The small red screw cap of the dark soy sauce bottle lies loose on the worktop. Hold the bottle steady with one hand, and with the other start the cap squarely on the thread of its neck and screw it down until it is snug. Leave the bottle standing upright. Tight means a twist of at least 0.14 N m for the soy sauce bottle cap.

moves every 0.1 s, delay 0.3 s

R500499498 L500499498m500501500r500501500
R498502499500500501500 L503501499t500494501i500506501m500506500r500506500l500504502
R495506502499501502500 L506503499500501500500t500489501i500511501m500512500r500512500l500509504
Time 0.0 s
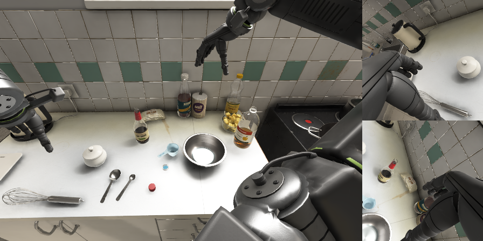C539 R523537360500600500428500570081t513490603i518589604m503590605r489590602l476588586e594516297 L416565315500600500572500430081t513510603i518411604m503410605r489410602l476412586e407509227

R490515506497502505500 L514508501500503500500t500489501i500512501m500512500r500512500
R483525511494503508500 L523514502500506500500t500488500i500511500m500512500r500512500
R476535516492504511500 L533520503500509500500t500488500i500511500m500512500r500512500l501506503
R470544521490506514500 L541526504500512500500t500498500i500500499m500501500r500505500l501507502
R466550524489507515500 L545531505500514500500t500489500i500505500m500503500r500506500l500510502
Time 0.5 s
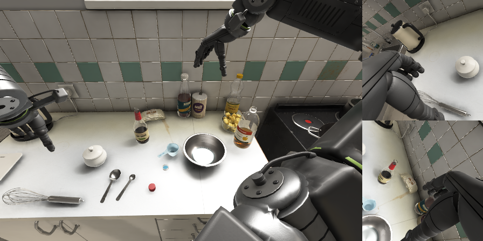C539 R521539361498600499429499570081t513490603i518589604m503590605r489590602l476588586e593517299 L417566315500600500571500430067t513501605i518421606m503421605r490420602l476419589e407509228

R464553525489507517500 L546534505501515499500t500498500i500502500m500503500r500502500l500504500e510511521
R463555525489507517500e485532535 L546537505501516499500t500496500i500506500r500503500l500503500
R462555525488507517500 L545538505501516499500t500497500i500503500m500502500l500501500
R463555525488507517500 L544540504500516500500t501484497i500508499m500504499
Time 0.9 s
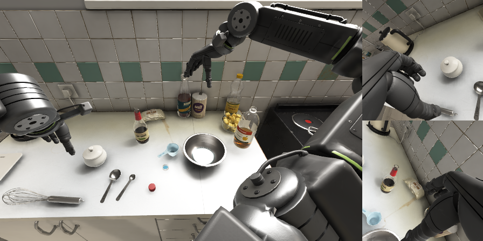C539 R512552367485598489433498574081t513490603i518589604m503590605r489590602l476588586e591523307 L428573317499600499563500422053t513493605i518427605m503428605r490430602l477428592e409512232

R463556525488507517500 L543542504500516500500t500499500i500501500m500502500
R463556525489508517500 L541544504500516500500m500501500e508532526
R462556525489508517500 L540545504500516500500t499508501e501547525
R462556525489508517500 L537546503500516499500e496559522
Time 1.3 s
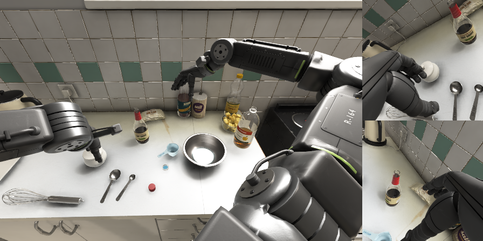C539 R500569375466592478439496579081t513490603i518589604m503590605r489590602l476588586e587534318 L443585319500600500548500412039t513485604i518434605m503432605r490433602l477431592e412516239

R462556524488507517500 L535546503501515499500e496564519
R461556524488507517500 L532547503501515499500e499566516
R462556524489507517500 L530548503501515500500e501568512
R464553523489507516500 L527549502501514500500
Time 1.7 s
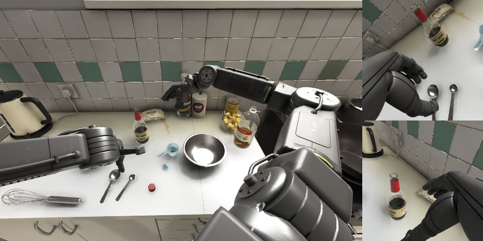C539 R489584382450582471445496584081t513490603i518589604m503590605r489590602l476588586e579556326 L454598320499600499534500406040t513487605i518434605m503433605r490433602l477431592e413528247

R467549520490507515500 L525550501500514500500e506566504
R473539516492506512500 L521547501500513499500e507563500
R480529511495505509500 L517542500500511500500e508560497
R487517506497503505500 L511533500501507500500e508546496
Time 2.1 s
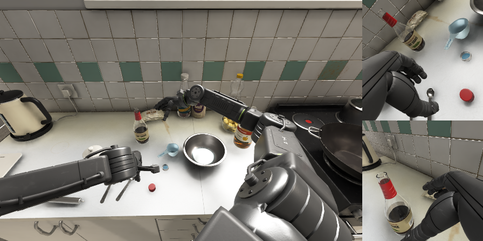C539 R476603391432565465453498588081t513490603i518589604m503590605r489590602l476588586e566577329 L465615322500600500516500401041t512488605i518434605m503433605r490433602l477431592e413549251

L508523499501504500500e507533496
L504514499e504522496
R500500499 Le502511498
hold
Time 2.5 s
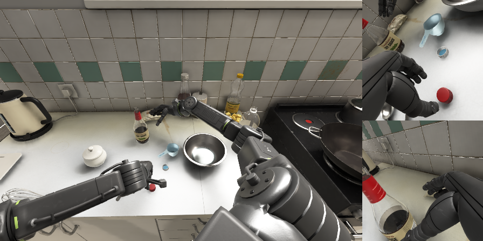C539 R468614396424554464457500590081t513490603i518589604m503590605r489590602l476588586e555588329 L472629322500600499503499400042t512488605i518434605m503433605r490433602l477431592e416567251

hold
hold
hold
hold
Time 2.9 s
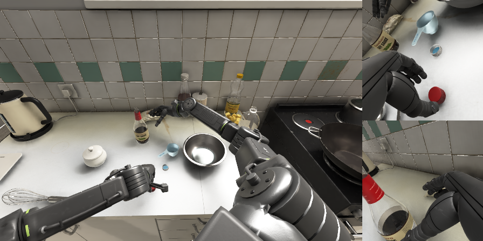C539 R467615396423553464458500591081t513490603i518589604m503590605r489590602l476588586e554588329 L473632323500600500502500400042t512488605i518434605m503433605r490433602l477431592e417572250

hold
R500498497 L500499498
R500497497 L500498497
hold
R500498497
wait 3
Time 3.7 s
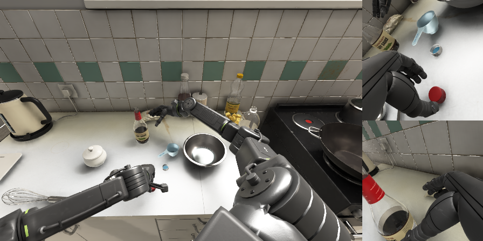C539 R467614396423553464458500591081t513490603i518589604m503590605r489590602l476588586e554588329 L472632322500600500502500400042t512488605i518434605m503433605r490433602l477431592e416572250

R498500497 L501502498l500501500
R495501494 L501505498t500497500i500503500m500503500r500503500l500502500e503511498
R490505491 L501509498t500495500i500505500m500505500r500505500l500504500e503516496
R484508487 L501513498t500495500r500505500l500504500e504519495
R479512485 L501514497t500495500i500505500m500505500r500505500l500504500e505520495
R475515483 L501514497t500495500i500505500m500505500r500505500l500504500e505519495
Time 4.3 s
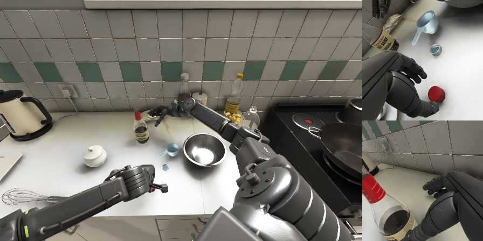C539 R467615396423553464458500591081t513490603i518589604m503590605r489590602l476588586e554588329 L473633322500600500502500400041t512487605i518434605m503434605r490433602l477432592e417572250

R474516484 L500510498i500505500m500505500r500505500l500504500e504517495
R475516485 L500507498t500496500i500505500m500505500r500505500l500504500e504514496
R479513488 Lt500495500i500505500m500505500r500505500l500505500e503510497
R483510490 Lt500495500i500505500m500505500r500505500l500505500
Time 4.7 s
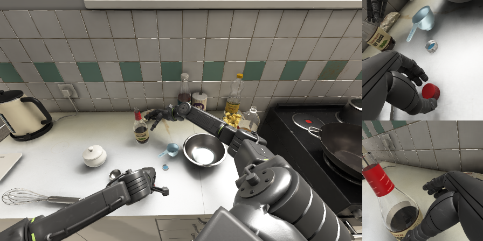C539 R461618392423553464458500591081t513490603i518589604m503590605r489590602l476588586e552590328 L473637322500600500502500400029t513482605i518440605m503440605r490440602l477437592e418579248

R489506493 Lt500496499i500502500m500501500r500505500l500507500
R493504495t500502501i500498501m500497500r500497500l500498501 Lt501487496i500506498m500502498
Rt500505501i500495501m500495500r500495500l500497502 L500497499500499500500t502479493i499510497m500504498l500504500
Rt500504501m500495500r500495500 L500492499500498500500t502477492i499511496m500506498e502504499
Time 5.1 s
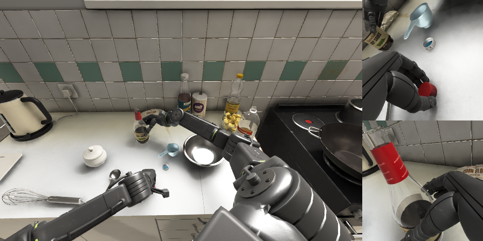C539 R454623388423553464458500591081t513490603i518589604m503590605r489590602l476588586e548593328 L473639322500600500502500400022t513479605i518445606m503445606r490446602l477442592e418582247

Rt500505500i500495500m500495500r500495500 L500482499500494500500i499513496m500508498r500502500l500502500e503506499
Rt500506500i500495500m500495500r500495500l500497502 L499473499500490500500
R500498498i500495500m500495500r500495500l500496502 L498463499500485500500i500514495m501509497e502491506
Rt500506500i500495500m500495500r500495500 L497457499500482500500e502481511
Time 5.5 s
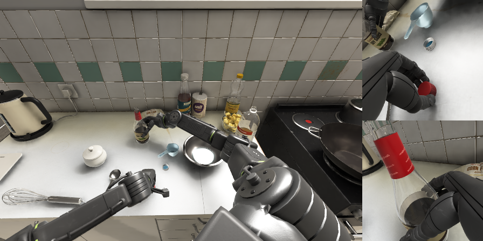C539 R452625387423553464458500591079t513494604i518584605m503585605r490585602l476585587e547594328 L473638322500600500503500400019t513476604i517444606m503444605r490449602l477448592e419582247

Rt500506500i500495500m500495500r500495500l500497501 L497453499500479500500e501467516
Rt500506500i500495500m500495500r500495500l501497501 L496452499500478500500e501448521
Rt500506500i500501500m500495500r500495500 L496451499500478500500e501425523
Rt500501500i500499500m500499500r500495500l500495502 L495452499500477501500e507415522
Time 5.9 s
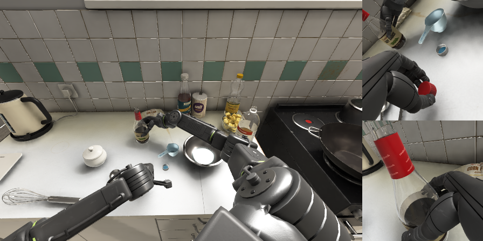C539 R452625387423553464458500591067t513500604i518579605m503580605r490580602l476582589e547594328 L472628322500600500516500401019t513476604i518445605m503444606r490451602l477449592e419581248

Rt500510500i500495500m500499500r500499500l500494502 L494452499500477501500e512412516
Rt501519499i500489500m500496500r500498500 L494451499500477500500e518418511
Rt501526497i500487500m500494499r500498500 L494451499500477500500e523423506
Rr500497500l500499500 L495451499500477500500e526429501
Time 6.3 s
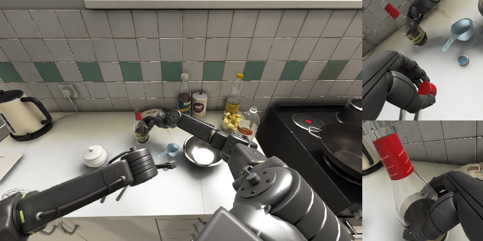C539 R452624387423553464458500591061t513503604i518577605m503576605r490575602l477578590e547594327 L471613322501600500539500408019t513476604i519445605m503444606r490451602l477449592e419562254

Rt501525497i499486500m500493499l500498500 L495452499500478500500e529436498
Rr500496500 L497453499500480500500e530443495
Rm500492500 L497457499500483500500e527453494
L498463498500486500500e523463494
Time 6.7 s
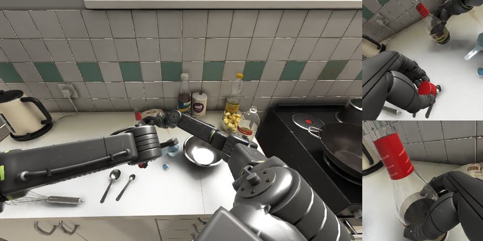C539 R452625387423553464458500591058t513505604i518575605m503576605r489576602l477573592e547594328 L469598323500600500561500421019t513476604i519445605m503444606r490451602l477449592e425536257

L499473498e516475495
L500482498500495500500e511485497
hold
hold
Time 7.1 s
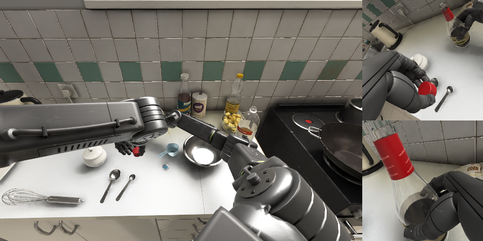C539 R452624387423553464458500591058t513505604i517575605m503576605r489575602l477571592e547594328 L468585323500600500576500435019t513476604i519445605m503444606r490451602l477449592e433520255

hold
hold
R500496498
R500492498
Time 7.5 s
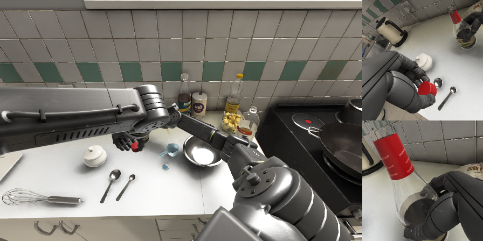C539 R452625387423553464458500591058t513505604i517575605m503576605r489575602l477571592e547594328 L468581323500600500579500438019t513476604i519445605m503444606r490451602l477449592e436516254

R500489497
R501487495
R503487488500499500500e511493502
R505487481500497500500e516493501
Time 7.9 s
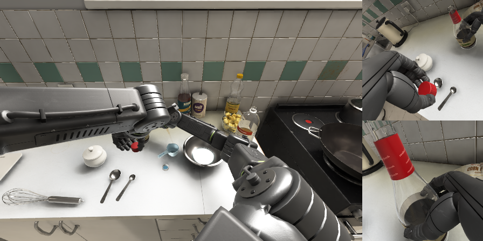C539 R452624387423553464458500591058t512505604i517575605m503576605r489575602l477571592e547594328 L468581323500600500579500438019t513476604i519445605m503444606r490451602l477449592e436516254

R508489471500495500500e522493499
R509492462500494501500e526494496 L500499498
R511495454500492501500e530493493
R513497447500491500500
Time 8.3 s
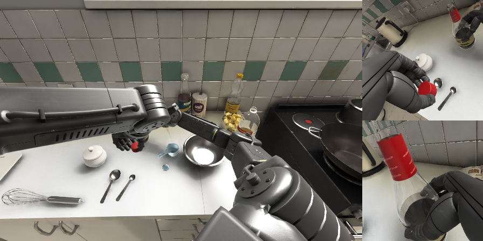C539 R452621385424553464457500590058t512505604i517575605m503576606r489575602l477571592e551592328 L468581322500600500579500438019t513476604i519445605m503444606r490451602l477449592e436515253

R514497441500490500500
R515497437500490500500
R515498434500489500500
R515498434500489500500
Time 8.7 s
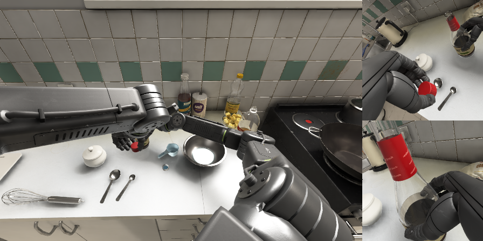C539 R456619372426553458451500587058t512505604i517575605m503576606r489575602l477571592e560589326 L468580322500600500579500438019t513476604i519445605m503444606r490451602l477449592e436516254

R515498435500488500500
R514498437500489500500
R513499440499490500500 Lt502480493i498513496m501509496
R512501445499491500500
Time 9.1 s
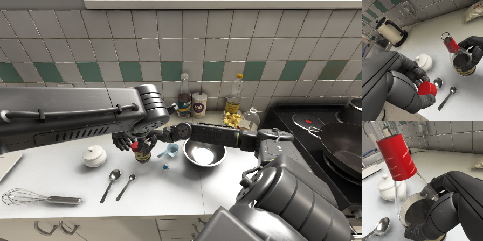C539 R460619352431553451442500581058t511505604i517575605m503576606r489575602l477571592e571584324 L468581322500600500579500438019t513476604i519445605m503444606r490451602l477449592e436516254

R510503454499492500500t504525497r501496500 L500501498
R508505462500493500500 L500503498
R505507473 L500507499
R503508482500497500500 L500509499
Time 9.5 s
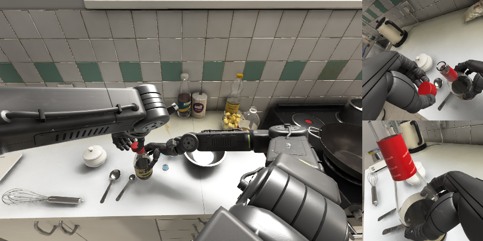C539 R464620336436553444434500575058t511505604i517575605m503576606r489575602l477571592e577578322 L468581323500600500579500438019t513476604i518445605m504444605r490451602l477449592e436516254

R502508490500498500500 L500512499
R501508494 L500513499e499511505
R500506497 L500512498e498512505
R500505498 L500511498e498512505
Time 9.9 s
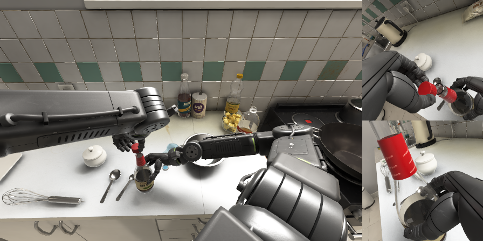C539 R467622324440553440429500571058t513505604i517575605m503576606r489575602l477571592e579577321 L468582323500600500579500438019t513476604i517445605m504445605r490451602l477449592e436517254

R500503498 L500508498
R500503499t500525497m500493499 L500506499
hold
hold
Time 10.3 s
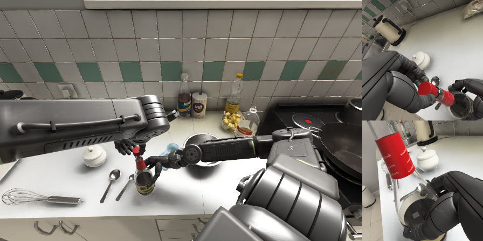C539 R467624323441553439428500570058t514505605i517575605m503576606r489575602l477571592e579580319 L468586323500600500579500438019t513476604i517445605m504445605r490451602l477449592e435520256

R500502499
Rt498525496
hold
hold
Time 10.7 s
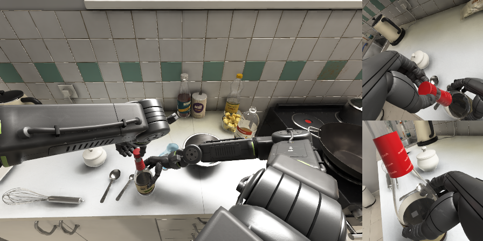C539 R467625323441553439428499570058t515505605i518575605m503575605r490574602l477571592e579581320 L468588323500600500579500438019t513476604i517445605m504445605r490451602l477449592e435521257

Rt497525496i500487499 L499500498
L497502499
L496504499
L497505499
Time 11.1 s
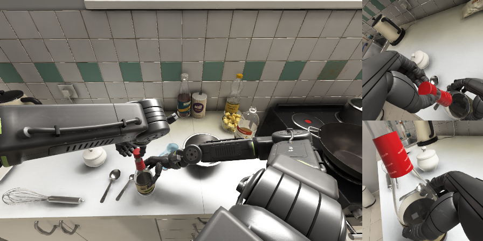C539 R467625323441553439428499570058t515505604i518575605m503575605r490574602l477571592e579580320 L468588323500600500579500438019t513476604i517445605m504445605r490451602l477449592e435521257

L498506499
L499506499t500480493m500509496e498508503
L499507499
L500507498
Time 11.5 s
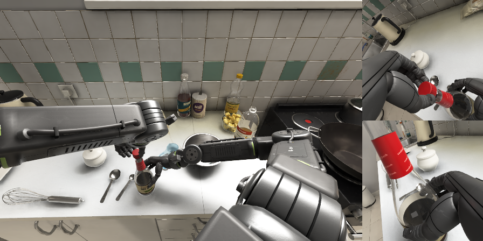C539 R467625323441553439428499570058t514504604i518574605m504575605r490574602l477571592e579580320 L467589323500600500579500438019t513476604i517445605m504445605r490451602l477449592e434522257

R500499499500500500500 L500499499
hold
hold
hold
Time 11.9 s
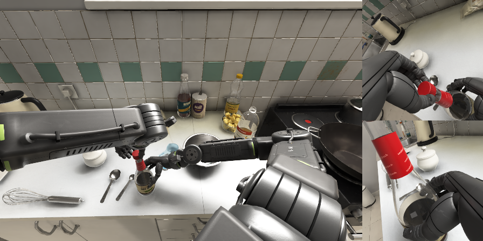C539 R467625323441553439428499570058t513505604i518574605m504575605r490575602l477571592e579581320 L467591324500600501579500438019t513476604i517445605m503445605r490451602l477449592e433523257

hold
hold
hold
L500499497
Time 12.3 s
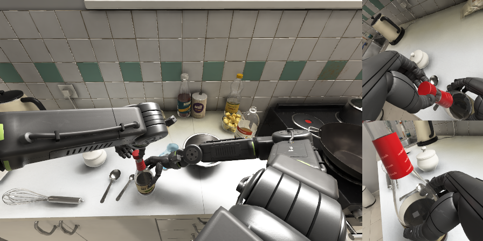C539 R467625323441553439428499570058t513505604i518575605m503575605r490575602l477571592e579580319 L467590323500600500579500438019t513476604i517445605m503445605r490451602l477449592e433523257

L501499497
L502499497
hold
L502501498
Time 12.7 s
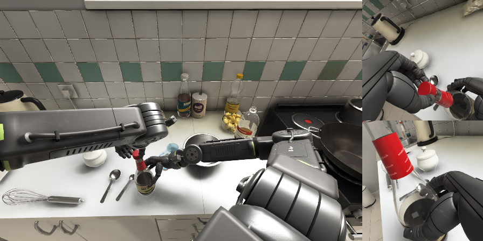C539 R467625323441553439428500570058t513505604i518575605m503575605r490575602l477571592e579580319 L467590323500600500579500438019t513476604i517445605m503445605r490451602l477449592e433523257

L501503498
L501505498
L500507498
R500498499 L500499499
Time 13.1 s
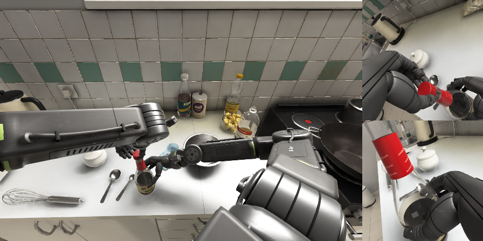C539 R467625323441553439428499570058t513505604i518575605m503575605r490575602l477571592e580580319 L467590323500600500579500438019t513476604i517445605m503445605r490451602l477449592e434523257

L500497499
hold
hold
hold
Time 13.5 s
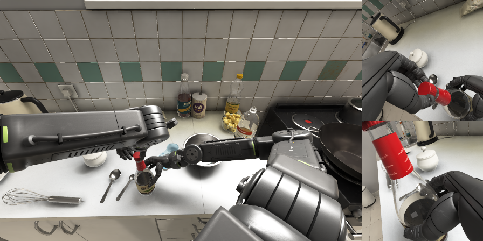C539 R467625323441553439428499570058t513505604i518575605m503575605r490575602l477571592e580580319 L467592323500600500579500438019t512476604i517445605m503444605r490451602l477449592e434524257

hold
hold
L500501498
L500503498
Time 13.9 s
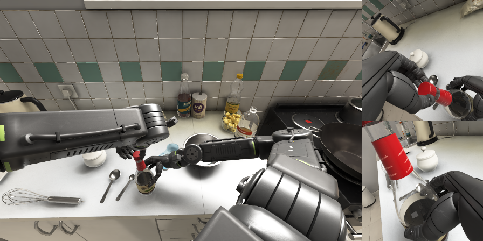C539 R467625323441553439428500570058t512505604i518575605m503576605r489575602l477571592e580580319 L467590323500600500579500438019t512476604i517445605m503444605r490451602l477449592e434523257

L500505498
L500506498
L500507498
L500507498
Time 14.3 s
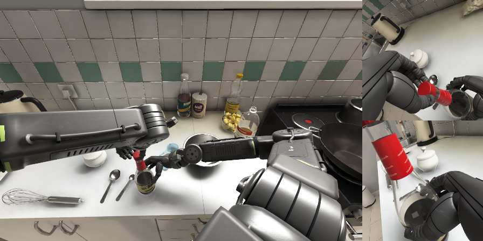C539 R467625323441553439428500570058t512505604i518575605m503576605r489575602l477571592e580580319 L467591323500600500579500438019t512476604i517445605m503444605r490451602l477449592e434524257

hold
R500498498 L500499498
Rt501525497i499487500m501493499
R499498499
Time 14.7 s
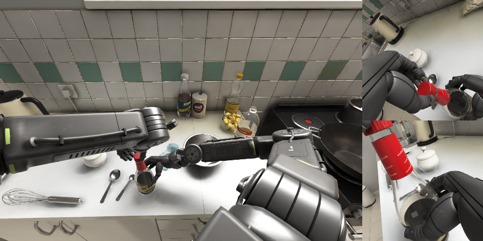C539 R467625323441553439428500570058t512505604i518575605m503576605r489575602l477571592e579580319 L467593323500600501579500438019t512477604i517445605m503445604r490451602l477449592e434525257

hold
hold
hold
L500500498500508500500e492505499
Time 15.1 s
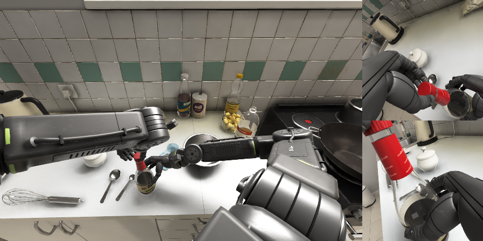C539 R467624323441553439428500570058t512505604i517575605m503576605r489575602l477571592e580580319 L467592323500600500579500438019t512477604i517445605m503445604r490451602l477449592e434525257

L500500498500518500500e480512496
L500500498500531500500e466521492
L500500497500542500500e456530487
Rt503525497 L500500497500549500500e453536484
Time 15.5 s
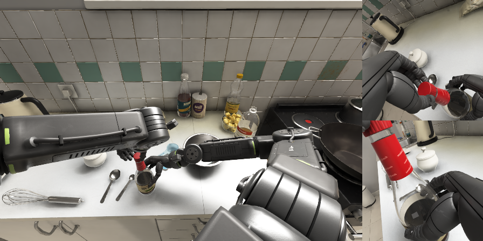C539 R467624323441553439428500570058t512505604i517575605m504576605r489575602l477571592e580580319 L467592323500600500578500437019t512477604i517445605m503445604r490451602l477449592e433525257

L500500497500552500500e454540481
L500500498501553500500e459539480
L500500498501554500500
L499500498501554500500
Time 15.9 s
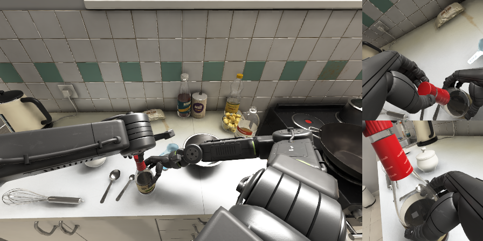C539 R467624323441553439428500570058t512505604i517575605m504576605r489575602l477571592e580580319 L468592323500600500548500412019t513477604i517445605m503445604r490451602l477449592e421532254

L499500498501554500500
L499500498501554499500
L499500498501554499500t500480494i500513496m500508498
L500500498500553499500
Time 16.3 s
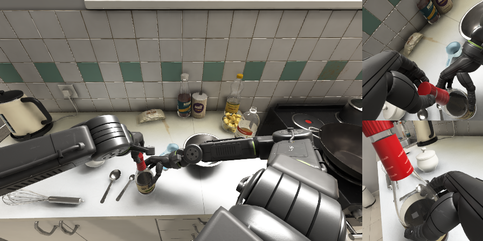C539 R467625323441553439428499570058t512505604i517575605m504576605r489575602l477571592e580580319 L468593322499600499492499400019t513477604i517445605m503445604r490451602l477449592e410542248

L500500498500553499500
L500500498500554499500e517523515
L500500498500555499500e523507519
L500500497500555499500e529492524
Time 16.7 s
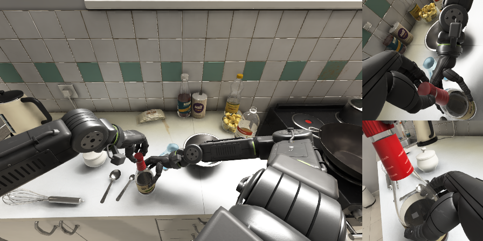C539 R467625323441553439428500570058t512505604i517575605m504576605r489575602l477571592e580580319 L468593322499600500444499417019t512477604i517445605m503445605r490451602l477449592e407549246

Re499501500 L501500498501553499500e535481526
L501500498501546499500e536481523
L500499498501536499500t500484495i500510497m501506498
L500499498500523500500t500494499i500503499m500502499e525491514
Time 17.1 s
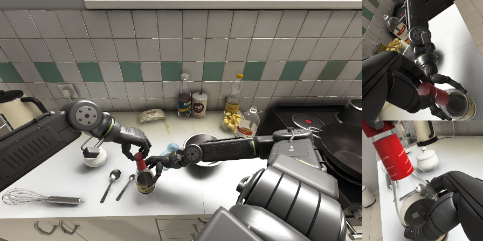C539 R468625323441553439428500570058t512505604i517575605m504576605r489575602l477571592e580580319 L468593322499600499405499469019t512477605i517446605m503445605r490451602l477449592e413552251

L500500498500510500500t500501500i500499500m500499500r500499500l500499500
L500500498500494500500t500501500i500498500m500499500r500498500l500498500
L500500498500479500500t500501500i500498500m500498500r500497500l500497500
Rt504525497m500493499 L500500498500461500500t500502500i500498500m500497500r500497500l500497500e469495480
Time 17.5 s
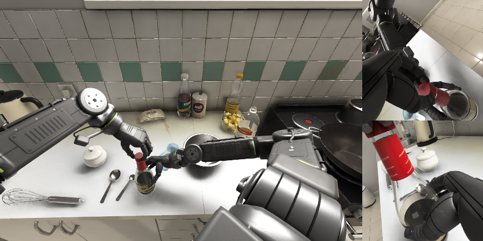C539 R467624323441553439428499570058t512505604i517575605m504576605r489575602l477571592e580580319 L468593322500600500401500512020t512478605i518446605m503445605r490451602l477449592e422548257

L500499498500446500500t500506500i500495500m500494500r500493500l500493500e463493474
L500498498500436500500t501507499i500493500m500493500r500492500l500490500
L501497498501432499500t501505500r500491500l500490500
L502497498502434498500t501502500i500497500m501498500r500492500l500493500
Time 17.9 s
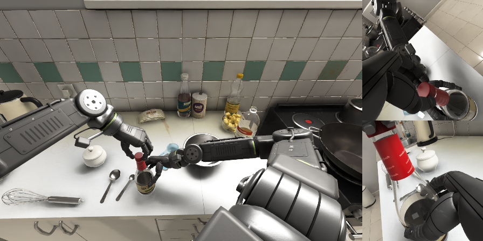C539 R467624323441553439428500570058t512505604i517575605m504576605r489575602l477571592e580579319 L468593322499600500400499496024t512480605i518443605m503443605r490448602l477446592e419546255

L502497498502436498500r500495500e514434490
L502498498501438498500t500499500e521450498
L501499498500436498500e517480506
L500499499501434499500e511512514
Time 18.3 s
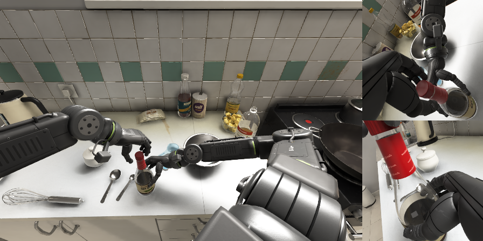C539 R468624323441553439428500570058t513505604i517575605m503576605r489575602l477571592e580580319 L468593322498600499421498439037t513486604i518437605m503436605r490440602l477437592e411535247

Rt501525497 L500497501502431499500e511536522
L499497501503429500500e521538528
L499497500502429500500t500499500r500501500e538514529
L499498499501435501500t500495500i500505500m500505500r500505500l500504500e552485524
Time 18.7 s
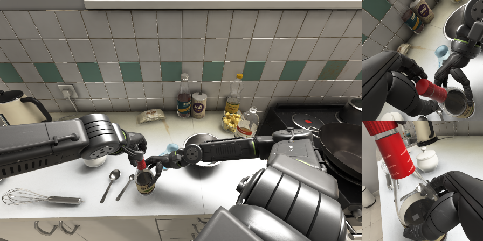C539 R467625323441553439428500570058t513505604i517575605m503576605r489575602l477571592e579580319 L468594322499600498486498401036t513485605i518436605m503436605r490436602l477435592e415525247

L500498498501446501500e557469518
L500498498500462501500t500495500i500505500r500505500e547472511
L500498498500478500500t500496500i500505500m500505500r500505500l500505500
L499498498500490500500t500496500i500505500m500505500r500505500
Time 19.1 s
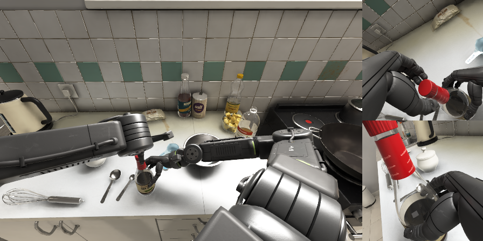C539 R468625323441553439428500570058t513505604i517575605m503576605r489575602l477571592e580580319 L468593323501600500557499418034t513484605i518437605m503437605r490437602l477435592e425531255

Lt500496500i500503500r500505500l500505500
Lt500501500i500499500m500505500r500505500l500505500
Li500499500m500505500r500505500l500506500
Lt500497499i500503499m500500499l500505500
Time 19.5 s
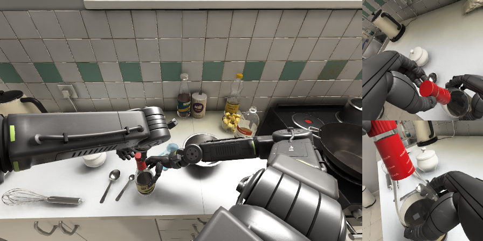C539 R467624323441553439428500570058t512505604i517575605m503576605r489575602l477571592e579580319 L467593323500600500581500441023t513479605i518443606m504444605r490444602l476441592e435523257

Lt501487497i500507498m500500499
L500500498500502500500t501485497i500508498m500500499
L500500498500509500500m500502499e490507499
L500499497500518500500t501486496i499509498m500504499e478513496
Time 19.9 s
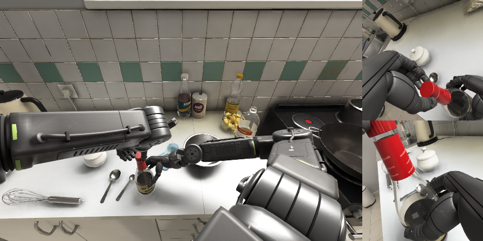C539 R467624323441553439428499570058t512505604i517575605m503576605r489575602l477571592e580580319 L467593323500600500582500442023t513480605i518442606m503447606r490449602l476447592e436523257

L500499498500532500500t501485495i499510497m500505498e463525493
L500500498500542500500i499511497e453533488
L500500498500549500500t501484495i499512497e451535484
L500500497501552500500t501483495i499513497e453538481
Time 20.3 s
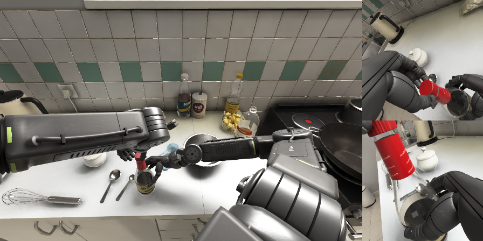C539 R467624323441553439428500570058t512505604i517575605m503576605r489575602l477571592e580580319 L468593323500600500579500438020t513477605i518443605m503445605r490450602l476449592e433524257

L500500497501553500500t501481494i499514496m501505498e458538480
L501500498501554500500t501480493i500515495m501506498
L500500498501554500500i500516495
L500500498501554500500
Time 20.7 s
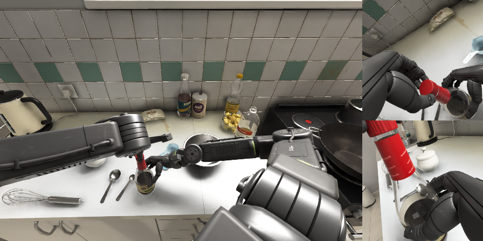C539 R467624323441553439428499570058t512505604i517575605m503576605r489575602l477571592e580580319 L468593323500600499538499408019t513476604i517442606m503446605r490450602l476449592e419534253

L500500498501553499500
L500500498500553499500
L500500498500553500500
Rt504526497m499493500 L500500498501552500500
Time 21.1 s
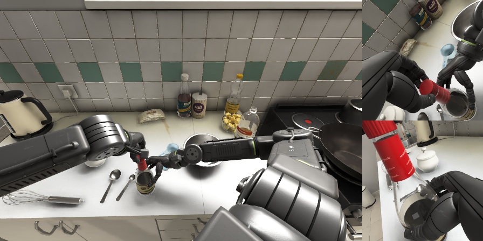C539 R467625323440553439428499570058t512505604i517575605m503576605r489575602l477571592e580580319 L468593322499600500480500402019t513476604i518443605m504446605r490450602l476449592e409543247

L501500498501545499500
L501500498501537499500
L501500497500528499500
L501500497500523500500e511501509
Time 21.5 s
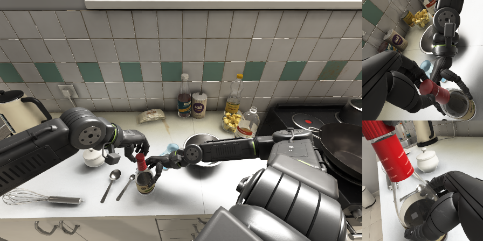C539 R467624323440553440428499570058t511505604i518575605m503576605r490575602l477571592e580580319 L468593322499600499430499428019t513476604i518443605m504446605r490450602l476449592e408550247

L501500497500519500500t498480493e510493509
L500500498500517501500
Rt505526497 L500500498500514501500e509493507
L500500498500510501500
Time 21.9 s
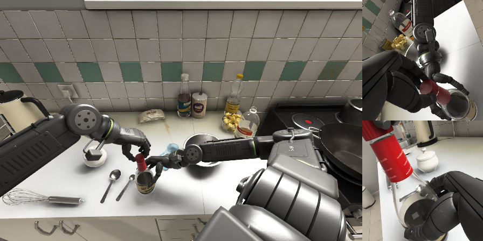C539 R467624323440553440429499570058t512505604i518574605m503575605r490575602l477571592e580580319 L468593322501600500410501457018t515476604i518443605m504447604r490450602l476449592e411555249

L500500497500508500500t496480493m500504499e504492504
R500498498500500500500 L500499498500499500500e501501500
hold
Lt494480493
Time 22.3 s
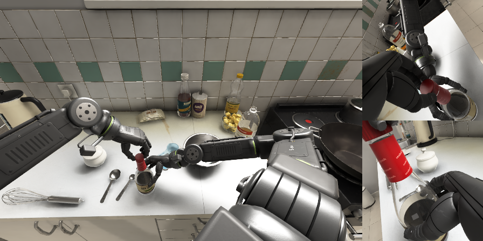C539 R467624323440553440429499570058t512505604i518574605m503575605r490575602l477571592e580579319 L468593322500600500404501472018t516476604i517443605m503448604r490450602l476449592e413552251

hold
hold
L501499497500502500500
L500499497500504500500e503496503
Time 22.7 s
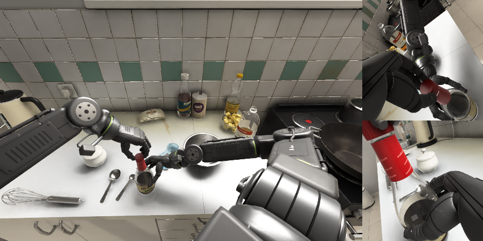C539 R468624323440553440429498570058t513505604i517574605m503575605r489575602l477571592e580579319 L468592322501600500404501472018t515476604i517443605m503448605r490450602l476449592e413552251

L500499497500507500500e505495504
L500499498501508500500
L501499498501508500500
L501499498500507500500t494481493
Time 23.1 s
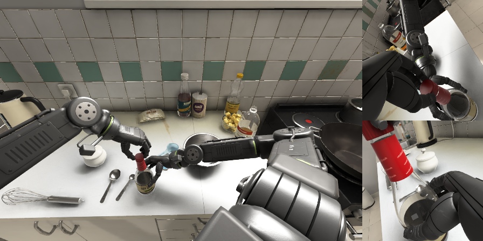C539 R468624323439553440429498570058t513505604i517574605m503575605r489575602l477571592e580579319 L468592322501600500404501472018t514476604i517443605m503448605r490450602l476449592e413552251

hold
hold
hold
hold
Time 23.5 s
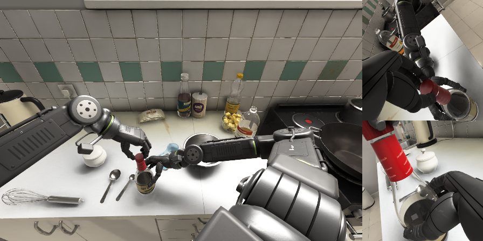C539 R468624323439553441429498570058t513505604i517574605m503575605r489575602l477571592e580579319 L468593322501600501402501479018t514476604i517443605m503448605r490450602l476449592e414551252

Lt496490497i500508498m501502499
Lt501500500i500501500m500501500
Lt500501500i500499500m500499500r500499500l500499500
Lt500501500i500498500m500498500r500498500l500498500
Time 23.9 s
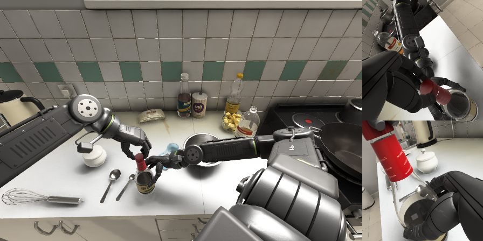C539 R468624323439553441429498570058t513505604i517574605m503575605r489575602l477571592e580579319 L468593322501600500402501481018t514476604i517443605m503448605r490450602l476449592e415552252

Lt499501500i500498500m500497500r500497500l500497500
Lt499502500i500497500m500496500r500496500l500496500
Lt499508500i500492500m500490500r500489500l501490500
Lt499515500i500488500m501485500r500484500l499484500
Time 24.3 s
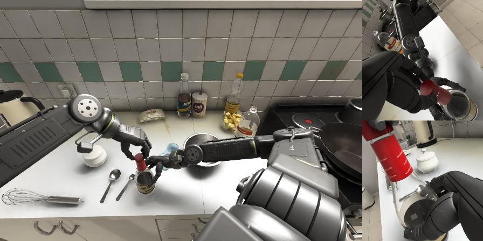C539 R467624323440553440429498570058t512505604i517574605m503575605r489575602l477571592e580579319 L468592322501600500402501482022t515478605i517441606m503447605r490449602l476448592e415552253

Lt499517500i500484500m501481500r500480500l500482500
Rt501525497m501493499r500497501 Li500490500m500487500r500485500l501487499
Lt499506500m500493500
Ll501497499
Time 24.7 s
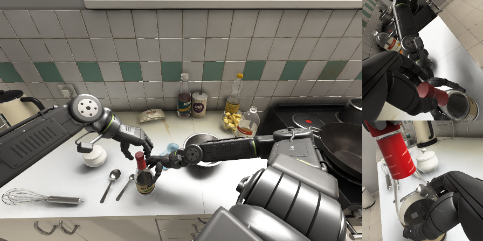C539 R467624323440553440429498570058t514505605i517575605m502575605r489574602l477571592e580579319 L468592322501600500402501482037t514485605i517434606m503437605r490439602l477438592e415552253

hold
Ll499496499
L500497498e501496501
L500493498e501491500
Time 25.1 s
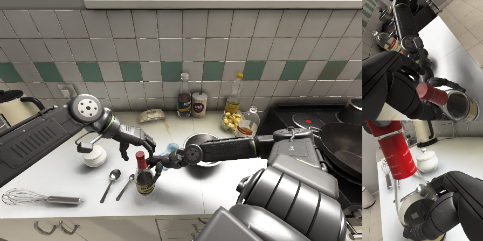C539 R467624323440553440429499570058t513505605i517575605m503575605r489575603l477571592e580579319 L468592322501600500402501482060t513497605i517424606m503425605r489425603l478427592e415552253

R500497499 L499485497e500484499
R500495499t500525497m501493499r500498500 L498476495501498500500e497478497
R500492499 L494470490500494500500e490475490
R500489500 L489469483500488500500
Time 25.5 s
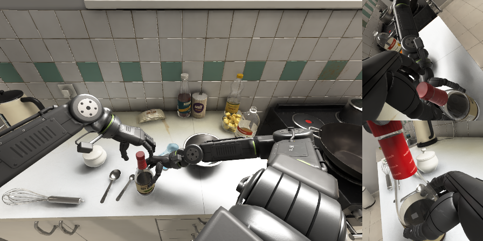C539 R467624323440553440429499570058t513505605i517575605m503575605r489575603l477571592e580579319 L468592322501600500402501482060t512497605i517424606m503424605r489424602l477423591e415551253

R498487504500501500500 L484471476500483500500
R496487511500502500500 L480474471500480500500e468482467
R494489520501504500500t504525497 L479476469500478500500
R492492530501505500500 L479478469500478500500
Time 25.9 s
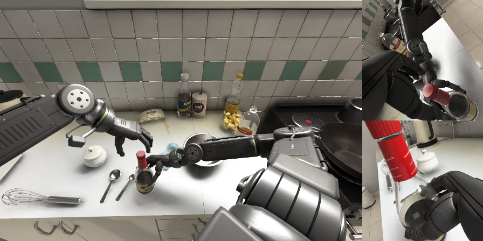C539 R467623323440553440429499570058t511505604i517575605m503576605r489575603l477571592e580578320 L467585321501600500402501479060t512497605i517424606m503424605r489424602l477423591e412543250

R490494539501507500500 L482481473500480500500
R489496547500508500500 L486485478500484500500
R487497553500510500500 L491490485499490500500
R486498558500510500500 L495495491
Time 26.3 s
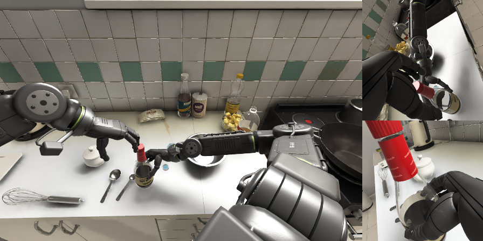C539 R466619329438553442431499572058t512505604i517575605m503576605r489575603l477571592e579577321 L460576312500600501411500455060t512497605i517424606m503424605r489424602l477423591e402537239

R485498561500511500500
R485499562500511500500
R485499561501511500500
R485498560501511500500
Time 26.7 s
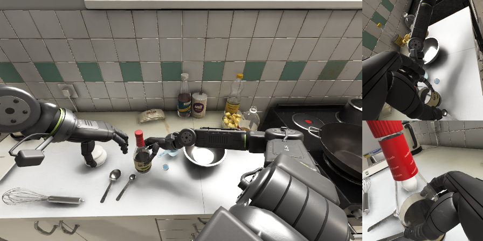C539 R462619345433553448438499578058t512505604i517575605m503576605r489575603l477571592e574583323 L456573307500600500418500443060t512497605i517424606m503424605r489424602l477423591e398533232

R485498557501511500500
R486499553501510500500
R488502546501509500500
R490504538501507500500
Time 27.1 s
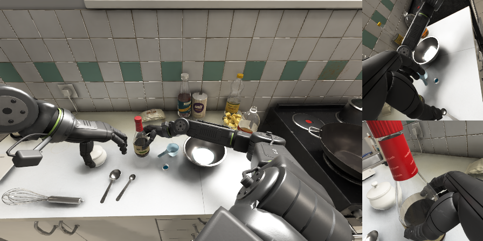C539 R457619365428553455447499585058t512505604i517575605m503576605r489575603l477571592e564589325 L456573306500600500418500443060t512497605i517424606m503424605r489424602l477423591e398532231

R493506528501506500500
R495507519
R498508510
R499508504
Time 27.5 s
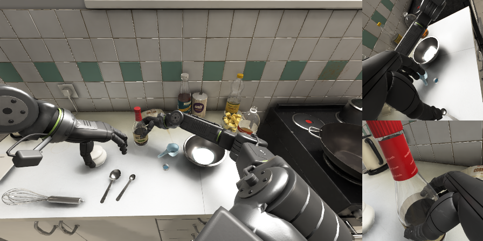C539 R453620381424553462455499589058t512505604i517575605m503576605r489575603l477571592e553592327 L456573306500600500418500443060t512497605i517424606m503424605r489424602l477423591e398532231

R500507500500501500500
R500506499
R501504499
hold
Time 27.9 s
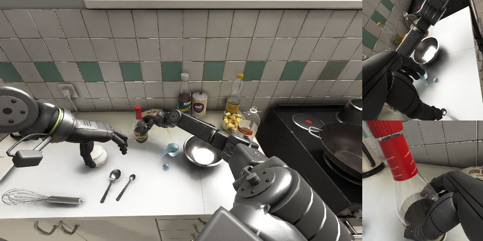C539 R452623387423553465458498591058t512505604i517575605m503576605r489575603l477571592e548594327 L456573306500600500418500443060t512497605i517424606m503424605r489424602l477423591e398532231

hold
hold
hold
Rt499525496r501497500
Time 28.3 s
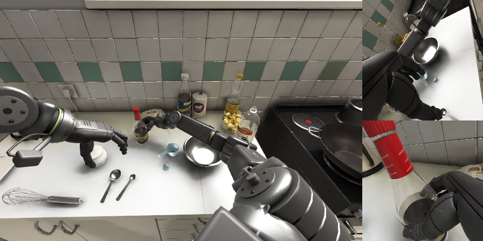C539 R451625387422553466458498591058t514505605i517575605m504575605r489575603l477571592e547595327 L456573306500600500418500443060t512497605i517424606m503424605r489424602l477423591e398532231

hold
R500498499
hold
hold
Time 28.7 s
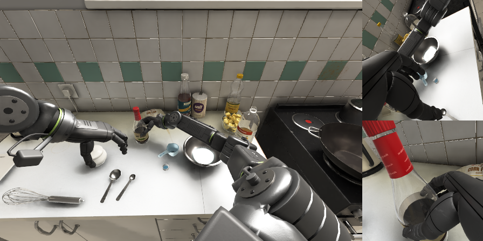C539 R451625388422553466459498591058t514505605i517575605m504575605r489575603l477571592e546595327 L456573306500600500418500443060t512497605i517424606m503424605r489424602l477423591e398533232

hold
hold
Rt499525497i500487500
hold
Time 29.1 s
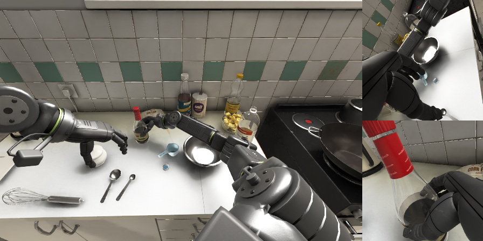C539 R452625388422553466459498591058t514505604i517575605m504575605r489575603l477571592e547595327 L456573306500600500418500443060t512497605i517424606m503424605r489424602l477423591e398533231

hold
R500499498t499518499i500491500m500495500r501498500
R500500498t500505500i500497500m500498500r500499500
R500501497t500499500i500501500m500501500r500501500l500501500
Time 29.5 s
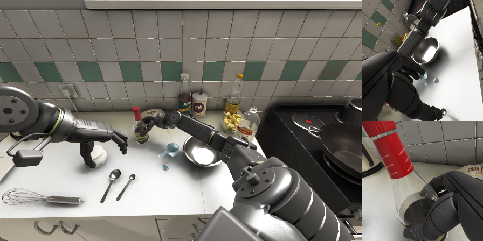C539 R452625388422553466459498591058t513505604i518575605m504576605r489575602l477571592e547595327 L456573306500600500418500443060t512497605i517424606m503424605r489424602l477423591e398532231

Rt500499500i500501500m500501500r500501500l500502500
Rt500498500i500502500m500502500r500502500
Rt500498500i500502500m500502500r500503500
Rt500492500i500506500m500506500r500506500l500505499
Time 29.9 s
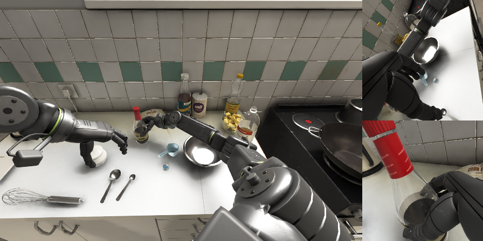C539 R451625388422553466459498591060t514504604i518576605m504576605r489576602l477572592e546595327 L456573306500600500418500443060t512497605i517424606m503424605r489424602l477423591e398532231

R500499499t499489499i500510499m500511500r500510500l500510496
Rt499488499i500509499m500510500l500510496
Ri500506499r500507500l500507496
Rr500504500l500506497
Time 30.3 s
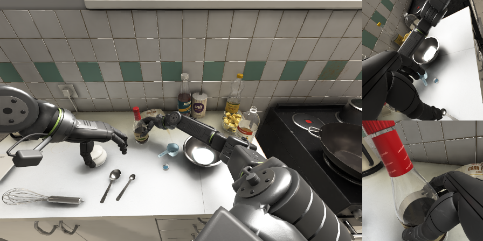C539 R451625387422553465458498591066t514501604i518580605m504579605r489579603l477574592e547595327 L456573306500600500418500443060t512497605i517424606m503424605r489424602l477423591e398532231

Rl499506497
hold
hold
hold
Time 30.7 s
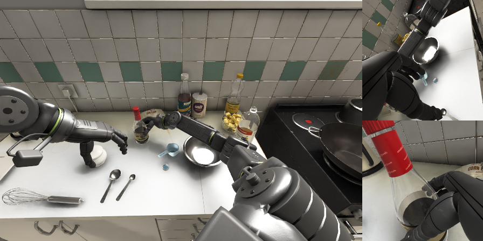C539 R451625387422553465458498591081t513489603i518589604m504589605r489589603l477583588e546595327 L456573306500600500418500443060t512497605i517424606m503424605r489424602l477423591e398532231

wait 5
R500498498
hold
R501497498
R504494500
R509490503
R518483507
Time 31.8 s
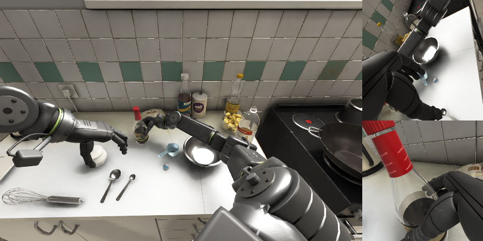C539 R451625387422553465459499591081t513489603i518589604m504589605r489590603l476588586e546595327 L456573306500600500418500443060t512497605i517424606m503424605r489424602l477423591e398532231

R526477510
R532471513
R535469514
R535468514
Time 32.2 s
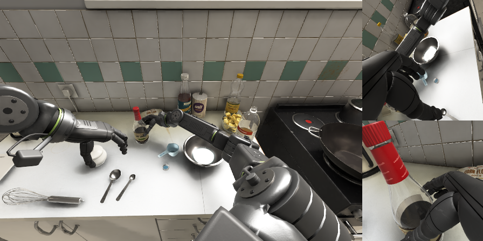C539 R454623388422553465458499591081t513489603i518589604m504589605r489590603l476588586e548594327 L456573306500600500418500443060t512497605i517424606m503424605r489424602l477423591e398532231

R533471513
R526476510
R519482507
hold
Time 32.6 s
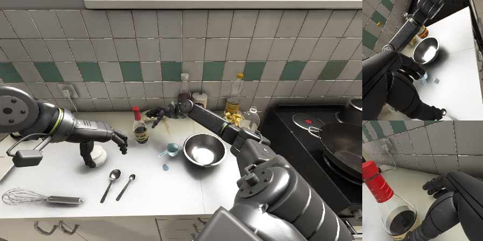C539 R465613394422553466459498591081t513489603i518589604m504589605r489590603l476588586e555589328 L456573306500600500418500443060t512497605i517424606m503424605r489424602l477423591e398532231

hold
hold
hold
hold
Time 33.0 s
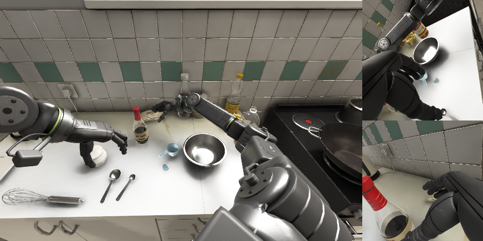C539 R471608396422553466459499591081t513489603i518589604m504589605r489590603l476588586e559586329 L456573306500600500418500443060t512497605i517424606m503424605r489424602l477423591e397533231

hold
hold
hold
hold
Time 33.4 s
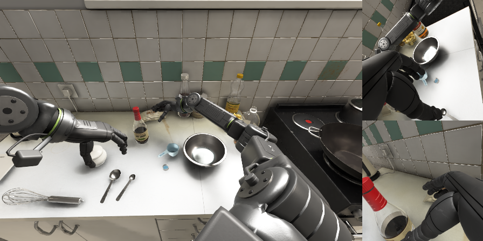C539 R471608396422553465459499591081t513489603i518589604m504589605r489590603l476588586e559586329 L456573306500600500418500443060t512497605i517424606m503424605r489424602l477423591e398532231

hold
hold
hold
hold
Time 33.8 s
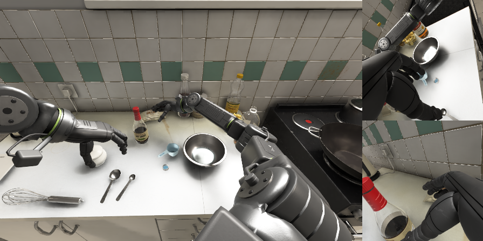C539 R471608396422553465459499591081t513489603i518589604m504589605r489590603l476588586e559586329 L456573306500600500418500443060t512497605i517424606m503424605r489424602l477423591e397532231

done
